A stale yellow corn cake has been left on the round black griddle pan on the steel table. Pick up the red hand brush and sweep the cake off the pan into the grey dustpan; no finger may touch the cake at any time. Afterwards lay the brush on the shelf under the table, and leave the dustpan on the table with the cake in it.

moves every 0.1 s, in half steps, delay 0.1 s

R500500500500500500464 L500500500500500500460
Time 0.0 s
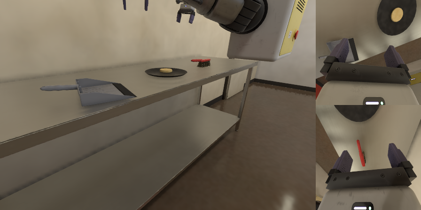C524 R547477574481598494425490565094e633460572 L471470484493593535598501519094e474453391

R503506500501500502500 L494506492502496499460
R504514502501500504500 L485514479505492496460
R510524502501500507500 L473528460508484491500
R513530503502500509500 L460540445513478487500
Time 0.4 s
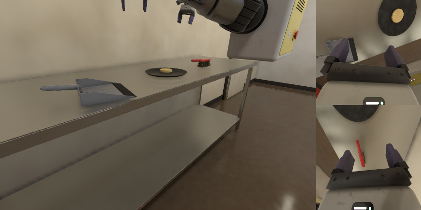C524 R548480575479598494425487565075e635462573 L468473480493593537597497525084e474456386

R519536505504500512500 L453548433516472485468
R522542505504500515500 L451550427516470485500
R527546504504500515500 L449552425516470485500
R529546504504500515500 L449554425516470485500
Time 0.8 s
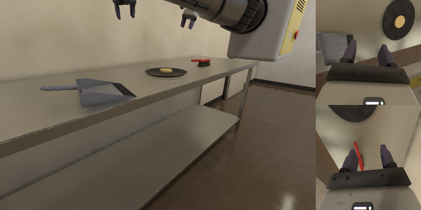C524 R553489575469595497427478565058e645468575 L458483466495588546588483543052e476467368

R531546506505500516500 L448552424517468483500
R532546505505500516500 L450552422517468483500
R534546503506500513500 L450552422516470485500
R534544503506500513500 L450552422514470486500
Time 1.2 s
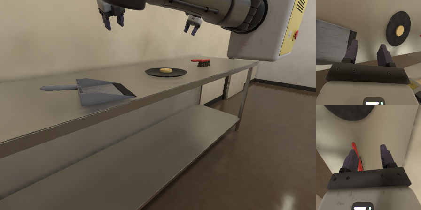C524 R558497576460592501430469564058e655473575 L449493452493583555576469557052e481474355

R534544503504500515500 L448552424514468486500
R535544502504500515500 L451552424516468485500
R535542502506500513500 L452554425517468486500
R535542502507500515500 L451554427515468487500
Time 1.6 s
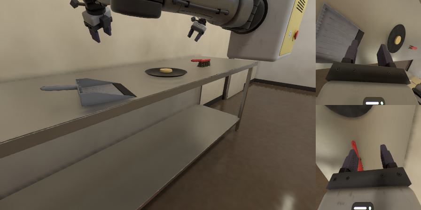C524 R567507577450586505434458562058e670480573 L437505434488577563555452569052e491481340

R535542502507500515500 L452552428514468486500
R538544502506500513500 L452550428514468486500
R537542501506500513500 L453550430514468486500
R537542501506500513500 L454550434515468487500
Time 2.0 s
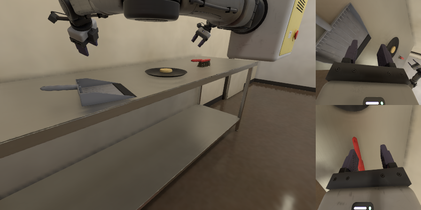C524 R574516577441580508439449560058e683484569 L427516419481572567533440573052e497483333

R535542502507500515500 L454550437515468487500
R535544502507502515500 L455550439514466486500
R534544503507502515500 L456550440514466486500
R533544502507502515500 L457548444515466487500
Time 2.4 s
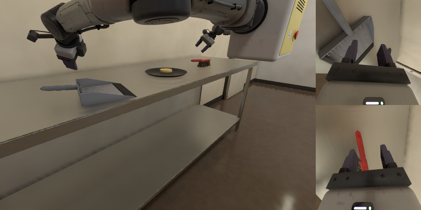C524 R581525578433573513445439558058e694487563 L417526406471566569509430571052e499484331

R531542503507500515500 L458548449514468489500
R527538501507500515500 L458548452513468487500
R523534502506502513500e517502486 L462544459511470488500e495516507
R517530502504502512500e519498485 L468536467510472490500
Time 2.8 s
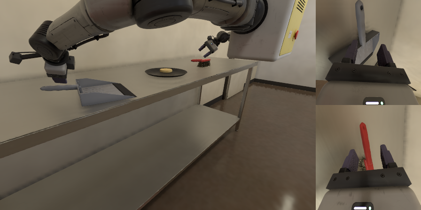C524 R587533578426565517452431555058e701487559 L409536396462563568486424563052e498485332

R513520503505500509500 L475526476509478492500
R508516501504500505500 L485518484506486495500
R503512500503500503500 L492510494
L497502497500498500500
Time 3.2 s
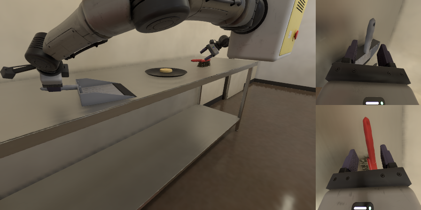C524 R589537578423561518456428553058e702487557 L405540392457561566477422557052e497486333

L500500500
hold
hold
hold
R480504501 L493508516
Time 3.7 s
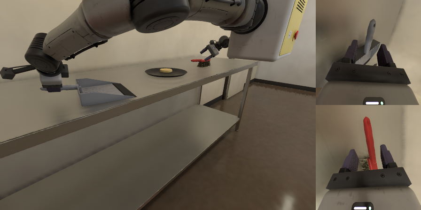C524 R589537578423561518456428553058e703487557 L405540392456561566476422557052e497486333

R462512500 L486518530
R450522505 L479524543
R451530509 L477528542500502500500
R454536510 L479534540
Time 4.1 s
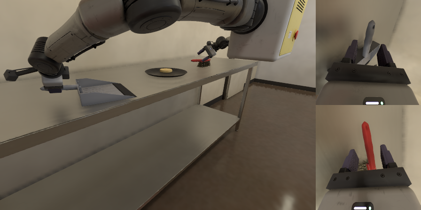C524 R583539579423561518456428553058e697490561 L402543397456561566477422557052e493486337

R456534510 L478534536
R461528509 L480530532e469498538
R472522507 L485522523
R485512504 L492510512
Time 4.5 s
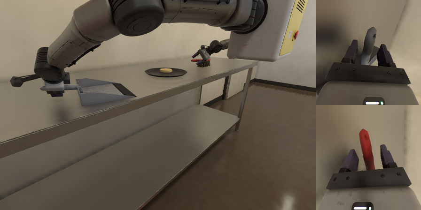C524 R573547581423561518456428553058e686496566 L398550406457561566477422558052e485486348

hold
hold
R502500499500500500460 L500500500500500500460
R500500500500500500460 L500498500500500500460
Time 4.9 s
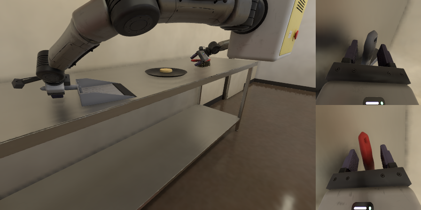C524 R571548581423561518456428553058e685496566 L397551407457561566477422558052e484486348

R500500500500500500460 L500500500500500500460
L500500500500500500460
R500500500500500500460 L500500500500500500460
R500500500500500500460 L500500500500500500467
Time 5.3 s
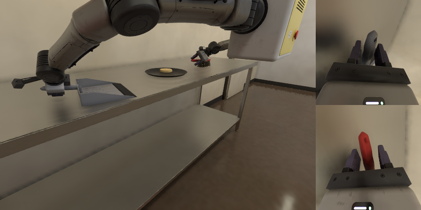C524 R572548581423561518456428553043e685496566 L397551407457561566477422558033e484486348

R500500500500500500466
hold
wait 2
L500498500
R500496500 L500498503
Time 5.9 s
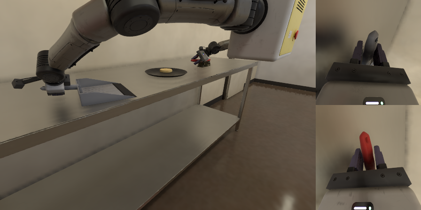C524 R572548581423561518456428553031e685496566 L397552407457561566477422558030e484486348

R499482496 L500498510
R497464490500496500500 L501498523
R490448469502486499500 L501498543499502498500
R484442446502474499500 L502498566
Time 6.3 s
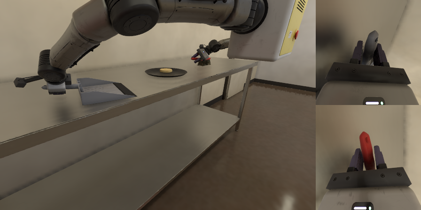C524 R571542578422560515454428552031e686494566 L397551411457562566478422558030e483486350

R479454427502466499500 L503498583502504499500
R476474417502462499500 L506500596502506499500
R476492414502462499500e472490513 L507500603
R475496415502462499500 L507498603502504499500
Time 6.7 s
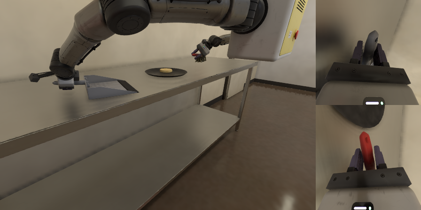C524 R566536561421561495442428538031e683491568 L398552430459562567479422559030e478485360

R476500417502462499500 L507496603502506499500
R477502418500462500500 L508498602500506497500
R478504420501462502500 L511498602500504497500
R478502420503462500500 L514498602500504497500
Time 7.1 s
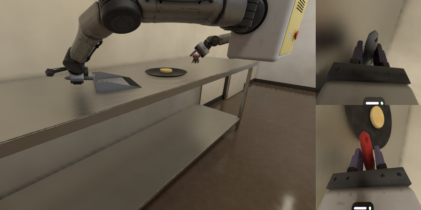C524 R562536546424560476435428524031e677491570 L400551449461562568481422560030e474484370

R480502418502462499500 L514498602500506497500
R480502421502462499500 L515498601502506499500
R479504424503462500500 L517498600502504499500
R481504426503462500500e435508509 L520498600500504497500
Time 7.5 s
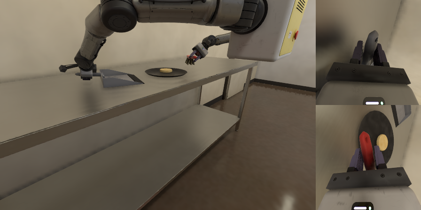C524 R558537529434560456431428505031e667494573 L403551470463562570484422560030e470483385

R482504427503464500500e437508508 L523498600500504497500
R482502434501466502500e440510505 L524498599
R488502450500474500500 L524498586502504499500
R492500468500484500500 L524498571
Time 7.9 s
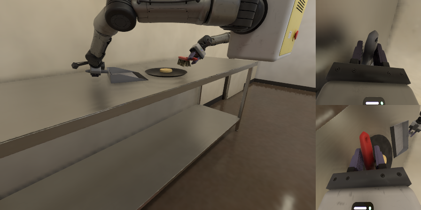C524 R554538513448560439433428486031e651497575 L408551493465562571485422561030e469482406

R495500481503490500500 L517498546
R496500485503492500500 L510498525
R498500491 L503498510
hold
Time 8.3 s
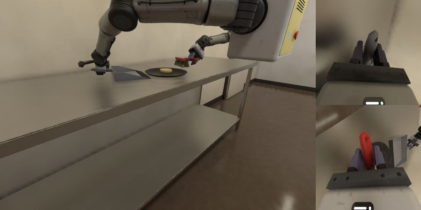C524 R553538510452560436433428482031e648498575 L410551499465561571486422561030e470481411

R500500500503500503500
hold
hold
R498498501503500500500
hold
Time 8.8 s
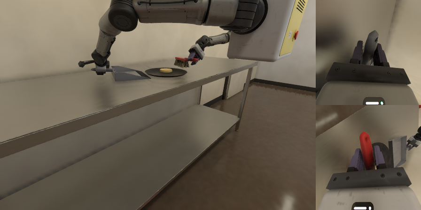C524 R553538510451560437434427482031e648498575 L410551500465561571486422561030e470481411

R490504498
R474516493
R457524486
R448524483
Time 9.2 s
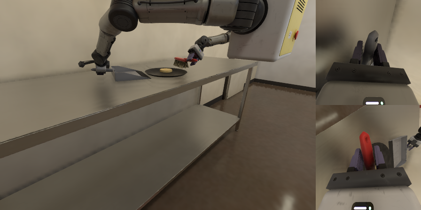C524 R550540509452561437434428481031e642500574 L410551500466562571486422561030e470481411

R444518481
R440512480
R435504478e431500489
R434500476e429496486
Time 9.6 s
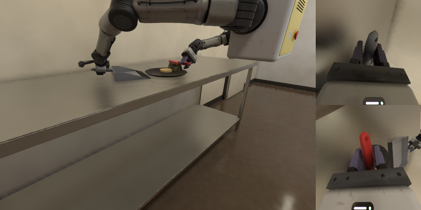C524 R538544504452560437434427481031e629503572 L410551500465561571486422561030e470481411

R433498478e428498481
R435498478e431500479
R434498476e435502478
R433498478e436502475
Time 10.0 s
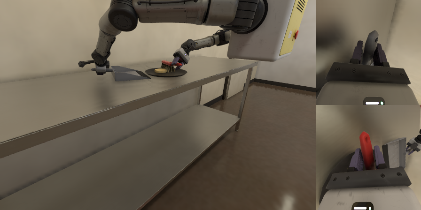C524 R524544499452561437434428481031e615503568 L410551499465562571486422561030e470481411

R433498478e436502472
R433498478e439504470
R434498476e441502468
R434500476e441502466
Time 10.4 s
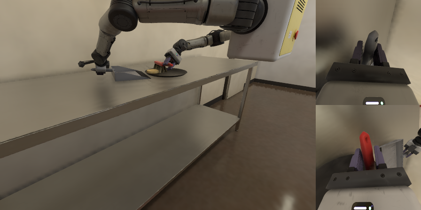C524 R510544494452561437434428481031e602505561 L410551500465561571486422561030e470481411

R435500478e441502463
R434498479e444504460
R433498478e445502457
R434498476e445502455
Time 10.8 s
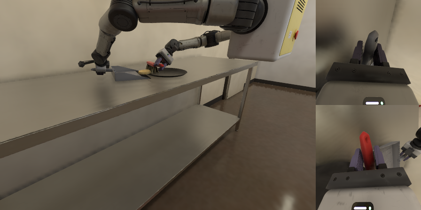C524 R496544489452560437434428481031e590506553 L410551500465561571486422561030e470481411

R434500476e449502454
R435500478e448504449
R438502478e450504448
R440504480e454502447
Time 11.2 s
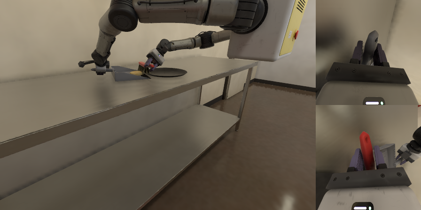C524 R483544484452560437434428481031e579507542 L410551499465561571486422561030e470481411

R446506482e458504449
R453504484e466502453
R472494492e479494474
R500474503e499482508
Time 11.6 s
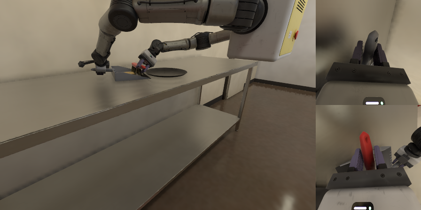C524 R472545480452560437434428481031e572508533 L410551499465561571486422561030e470481411

R526456513e516470539
R541446518e527462553
R555444523e541460562
R568450527e550464568 L499498498500500497500
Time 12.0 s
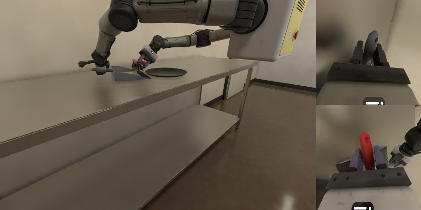C524 R478536482451561437434427482031e578501543 L410551500466561571486422561030e470481411

R575458529e556470565
R572466529e559470560
R560472523e547478545
R544480519e537484532
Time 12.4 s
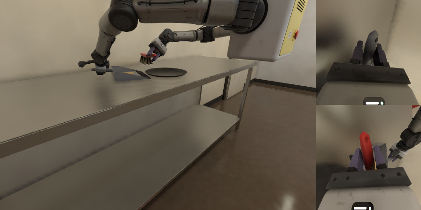C524 R493528488451561437434427482031e589496555 L410551499466562571486422561030e470481411

R526490510e518490516
Re509490508
hold
R498498501
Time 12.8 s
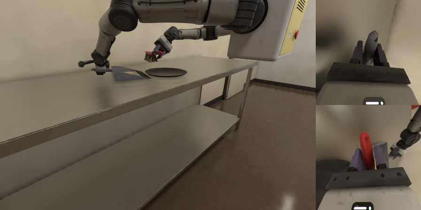C524 R498526489451560437434427481031e592494557 L410551499466562571486422561030e470481411

hold
hold
hold
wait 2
R515498516 L496500488
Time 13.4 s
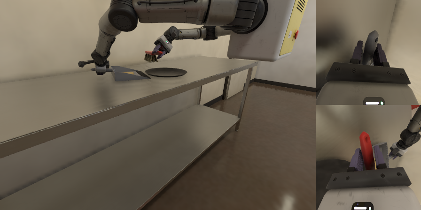C524 R498526489451561437434427481031e592494557 L410551499466562571486422561030e470481411

R537498532501502502500 L490500472
R562498550501504502500 L484500446502498496500
R581498558500506500500 L482498430
R590498566500506500500 L476498414500498497500
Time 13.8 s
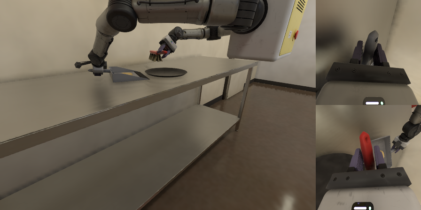C524 R509526498449560438433427484031e605494565 L407551490466562571485422560030e469482403

R594500568501506502500e609494545 L477498408500496497500
R596502567501508502500e614494539 L480500406
R599502564501510502500e618496530 L483500406502496499500
R600504563501510502500e621498522 L484500405502496499500
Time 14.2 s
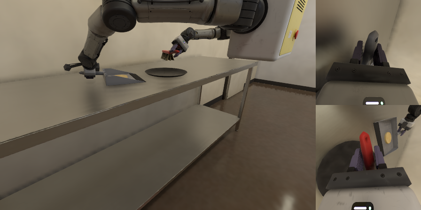C524 R529526512445560441433427488031e628494573 L403551470464562570483422560030e470483387

R599504561500510503500e625498514 L486500403500494497500
R599508558500512503500e627502504 L486500403
R601510557500514503500e630500495 L487498405502496499500
R602512556501514504500e632496485 L488498404502494499500
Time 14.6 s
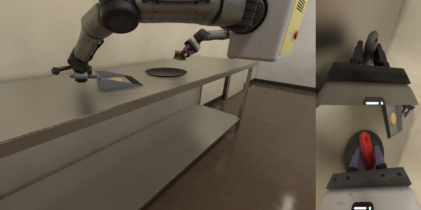C524 R550528524439558446434425495031e655494575 L400551450462562569482422559030e473484372

R604512555501514504500e635494475 L491500404
R604510552501516502500e633488467 L491500404500496497500e523500445
R606510548501518502500 L491500404500494497500
R606508545504520502500 L491498404500494500500
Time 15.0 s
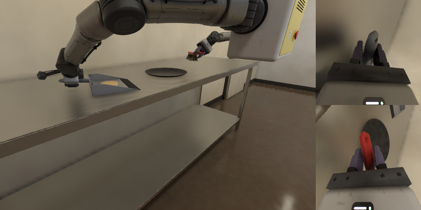C524 R572530535432556453435424503031e683492568 L398551430460561568479422559030e478485360

R608508541504522502500 L494500404499494498500
R610506540504522499500 L495500411
R610504537503524497500 L496500426500496500500
R610502534505524496500 L498500450
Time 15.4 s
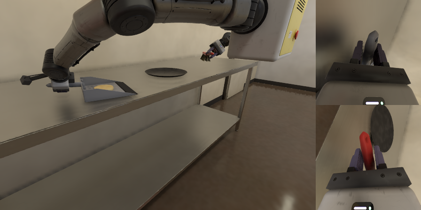C524 R595531543425557466436424512031e708485553 L397551411458561567478422558030e483486350

R613502531506524498500 L498500473
R614502529506526498500e585460392 L499500486499498498500
R614502526506530495500e576466384 L498500488499498498522
R613508521505532493500e564468383 L498500491
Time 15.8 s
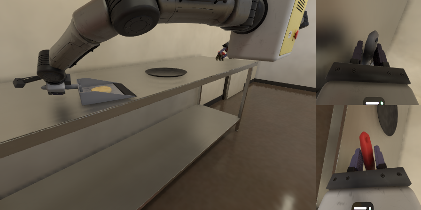C524 R618532549421559483438425522031e727476530 L397551407457561566477422558030e485486348

R613518519505534493500
R607534514508536494500
R596550507509536492500 L500498500
R574566499509536492500
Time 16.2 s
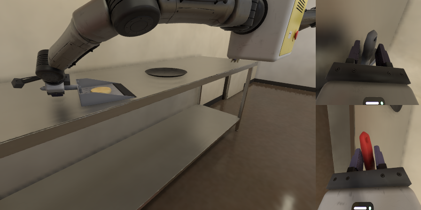C524 R638537551422562503442426534031e735472512 L397551406457562566477422558046e485486348

R553574493509532492500 L502498499
R531564490508524494500 L507490489
R515546493506516495500 L515478477
R506524495 L522468464
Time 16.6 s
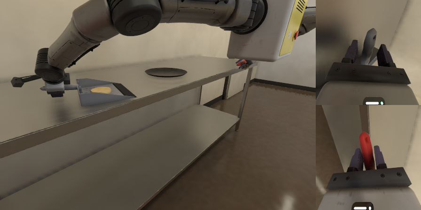C524 R648550550427564522447426542031e737470506 L398550405457562566477422558052e485486347

L529460456500500500540
L539456447500502500540
L549458440501502502540
L562466434501504502540
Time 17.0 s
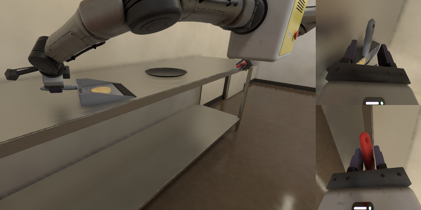C524 R648553549428565524448426542031e736469509 L406540393457561566477422558063e498487332

R503498500500500497500 L572474431501504502500e584516432
L579484433501504502500
R501500502 L582492436503504500500
L586498438501506502500
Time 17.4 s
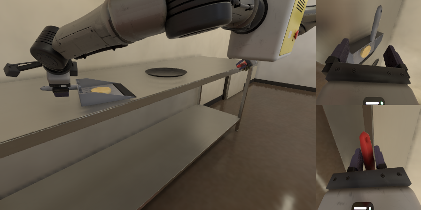C524 R648553549428565523447427542031e735468510 L422536379458560568480421558094e516489319

L587502439503506503500e597518454
R503498500503500497500 L590504442503506503500e599520460
L591506447503506503500e597518467
L586506453501506502500e591516475
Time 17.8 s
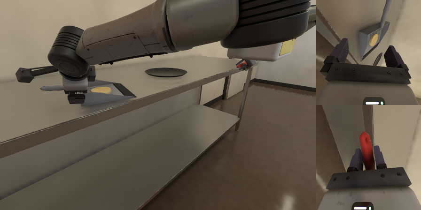C524 R648553549428566524447427542031e735467510 L439537368459559570483420558094e531492312

L575506459501506502500
L557504472501506502500
L537502482501504502500
L518500493
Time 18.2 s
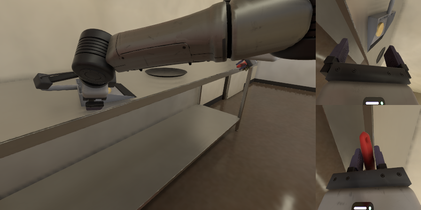C524 R648552549428566524447427542031e735467511 L453538360461557572487419558094e549495308

hold
L500502500
hold
hold
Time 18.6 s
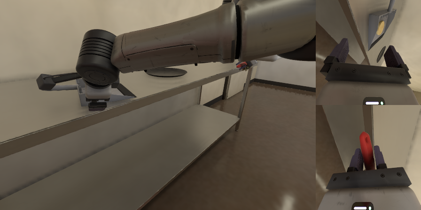C524 R648552549428566524447427542031e735467511 L454538360461557572487419558094e550495308

hold
hold
R504500502
hold
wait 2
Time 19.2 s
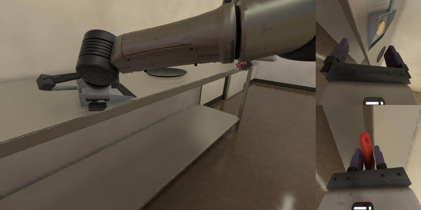C524 R648553549428566524447427542031e735467510 L454538360461557572487419558094e550495308

hold
R500504500 L500504500
R502512499e500514497 L500514500e500516500
R503524500e502528493 L500524500e500528500
R504534502e501534494 L500534500e502536499
R503542500e498536501 L500540500e500542500
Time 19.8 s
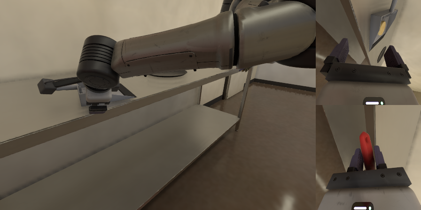C524 R648556549428565524447426542031e735473509 L454541360461557572487419558094e550499308

R501548502e498542504 L501550502e500548500
R501556502e498548507 L501558502e500552500
R503554500e498546507 L500556500e498550501
R504548502e500542503 L500548500e498546501
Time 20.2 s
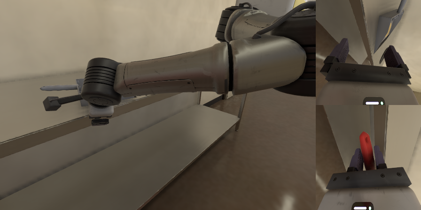C524 R648568549428566524447427542031e735484510 L454553360461557572487419558094e550510308

R504538502e498532501 L500540500e500540500
R504538502e498530501 L500538500e500540500
R504540499e498532501 L500540500e500542500
R503540500e498536501 L500540500e500540500
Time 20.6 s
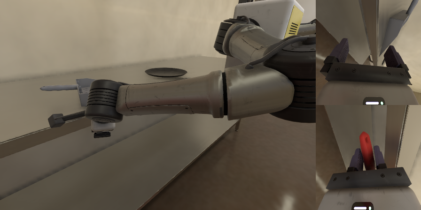C524 R648576549428566524447427542031e735492510 L454561360461557572487419558094e550519308

R503538500e498534501 L500540500e500540500
R504538502e498532501 L500540500e500538500
R504538502e498532501 L500540500e500540500
R504540502e498534504 L500542500e500542500
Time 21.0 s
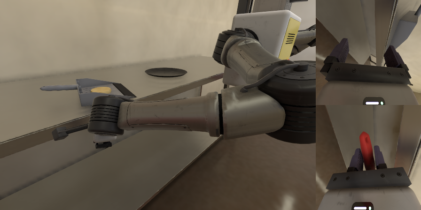C524 R648585549428566524447426542031e735501510 L454570360461557572487419558094e550527308

R503536500e498530504 L500538500e500538500
R501534502e498530504 L501536502e500534500
R503532500e498528501 L501532502e500532500
R503532500e497528503 L500532500e500532500
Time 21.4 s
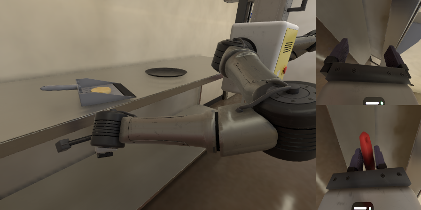C524 R648592549428566524447426542031e736509510 L454578360461557572487419558094e550534308

R504534502e498528501 L500534500e500534500
R503536500e497530503 L500538500e500538500
R504540502e497534503 L500540500e500540500
R504540502e497534503 L500540500e500542500
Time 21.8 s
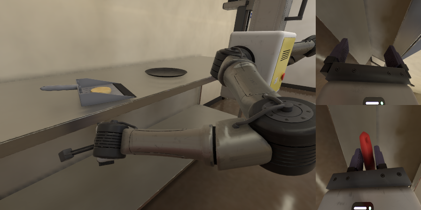C524 R648600549428566524447427542031e735516510 L454585360461557572487419558094e550542308

R503542503e498538501 L500542500e500542500
R503542500e498536501 L501544502e500544500
R503538500e498534501 L501540502e500542500
R503528500e499524498 L500530500e502536499
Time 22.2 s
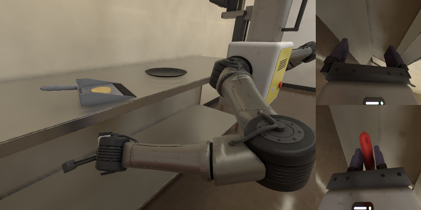C524 R648609549428566524447427542031e735525510 L454594360461557572487419558094e550551308

R501518502e499516498 L500520500e500526500
Re498506501 Le500514497
R503502500e497498503
Re497492505
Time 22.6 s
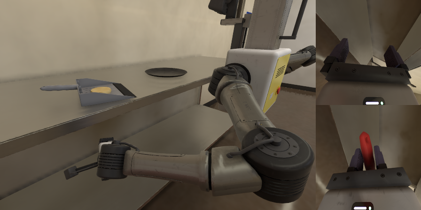C524 R648612549428566524447427542031e735528509 L454597360461557572487419558094e550554308

Re497494505
Re497494505
hold
hold
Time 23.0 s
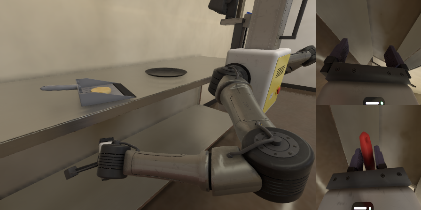C524 R648612549428566524447426542031e735528509 L454597360461557572487419558094e550554308

R493514504500502500500
R481532505501502502500
R462554508503504503500
R452570508503504503500e449540614
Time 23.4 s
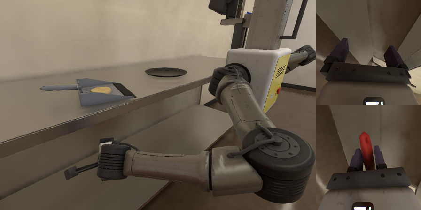C524 R645617550428565525448426543031e730528522 L454597360461558572487419558094e550554308

R444584507501504504500e442572609
R442590508501504504500e435582604 L499500498
R440592505501504504500
R438592507501504504500
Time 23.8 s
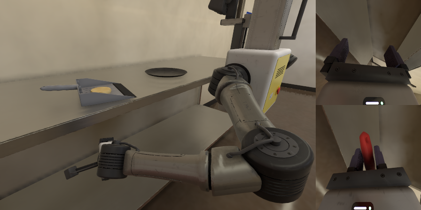C524 R633634551426561527453424545031e716544545 L454597360461558572487419558094e550554308

R437592508501504504500
R437590505
R437590505500502500500
R437590505498502501500e405582539
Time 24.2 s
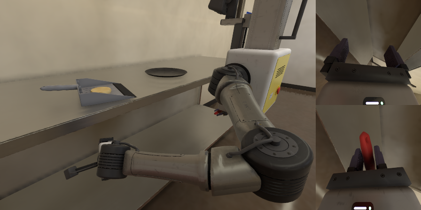C524 R620653552424559528457422546031e698563558 L454597360461557572487419558094e550554308

R434590505e405580529
R434588505498500501500e410578516
R436590503497500500500e416576504
R437590502497498500500e417576496
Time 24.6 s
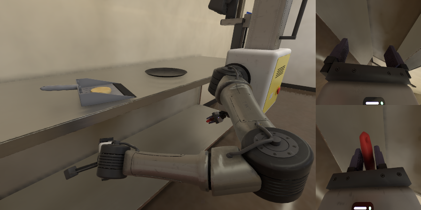C524 R606672553422557527459422548031e679580562 L454597360461557572487419558094e550554308

R437590502497498500500e419572489
R439590504497498500500e418572482
R440592505499498498500
R441594507497498497500
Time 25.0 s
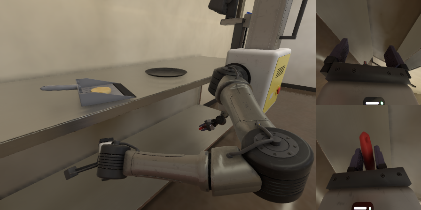C524 R592692554421557524460423550031e661595558 L454597360461557572487419558094e550554308

R447596507497498497500
R455596511
R468584511500500497500
R480570511
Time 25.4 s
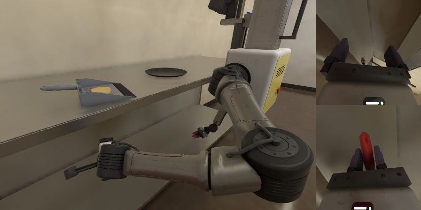C524 R581712555420557521459424551031e645610546 L454597360461557572487419558094e550554308

R493550511
R501534507
R504524505
R503520503
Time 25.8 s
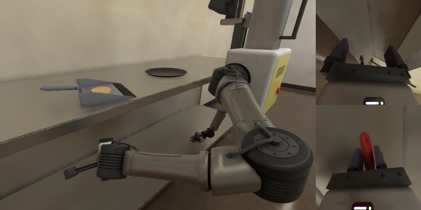C524 R579721556421558521459425551031e638617538 L454597360461558572487419558094e550554308

R501512502
hold
R503502500498500501500
hold
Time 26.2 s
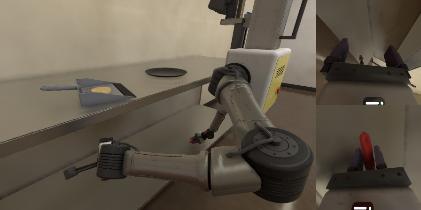C524 R579723556421558522458425550031e637618536 L454597360461557572487419558094e550554308

hold
R502502499497500503527
hold
hold
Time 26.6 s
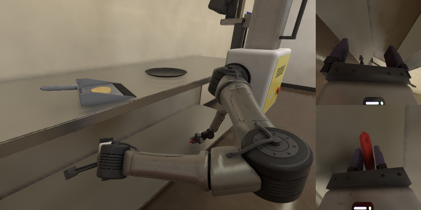C524 R579723557421558522459424550031e637618536 L454597360461557572487419558094e550554308

hold
hold
hold
hold
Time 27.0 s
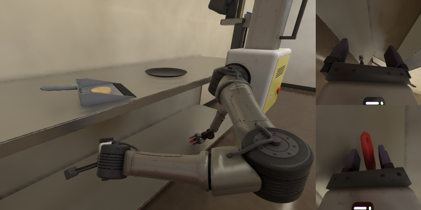C524 R579723556421557521459425551058e637619535 L454597360461557572487419558094e550554308

hold
R504498499
R522486495
R539472491500500500536
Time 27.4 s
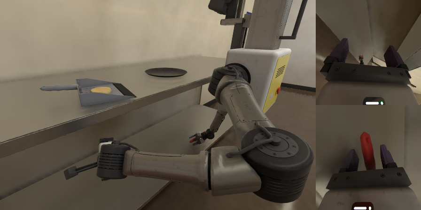C524 R580723556421557521459425551058e639618537 L454597360461557572487419558094e550554308

R556462490
R564456487e565456551
R570450482
R570446479
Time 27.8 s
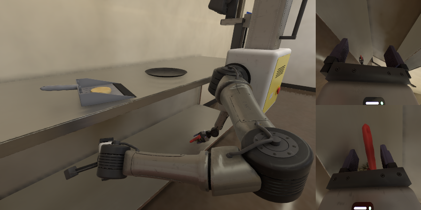C524 R591715553421558521459425551065e653609548 L454597360461557572487419558094e550554308

R560454482
R544468487
R523484494
hold
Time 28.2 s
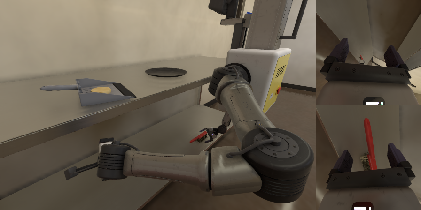C524 R603706550421558521459425551094e663602552 L454598360461557572487419558094e550554308

hold
hold
hold
hold
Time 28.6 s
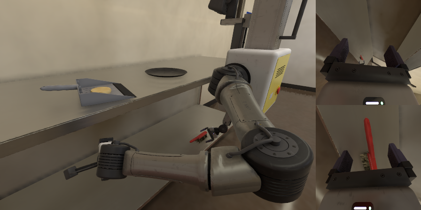C524 R603706550421557521459425551094e663602552 L454597360461557572487419558094e550554308

R500500500
hold
hold
hold
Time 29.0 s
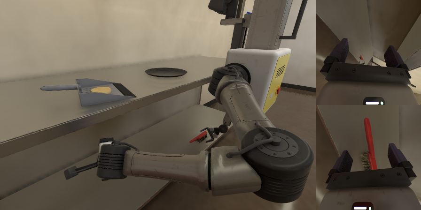C524 R603706550421557521459425551094e663602552 L454597360461557572487419558094e550554308

hold
hold
hold
hold
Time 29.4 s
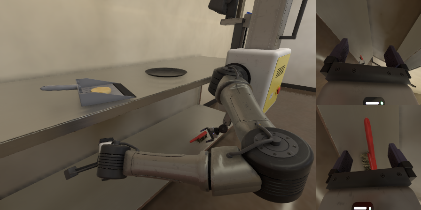C524 R603706550421557521459425551094e663602552 L454597360461557572487419558094e550554308

hold
hold
hold
hold
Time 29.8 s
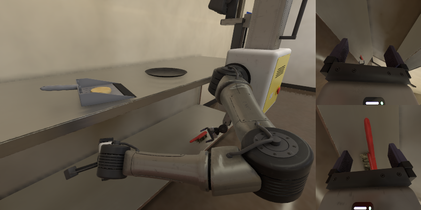C524 R603706550421557521459425551094e663602552 L454597360461557572487419558094e550554308

done
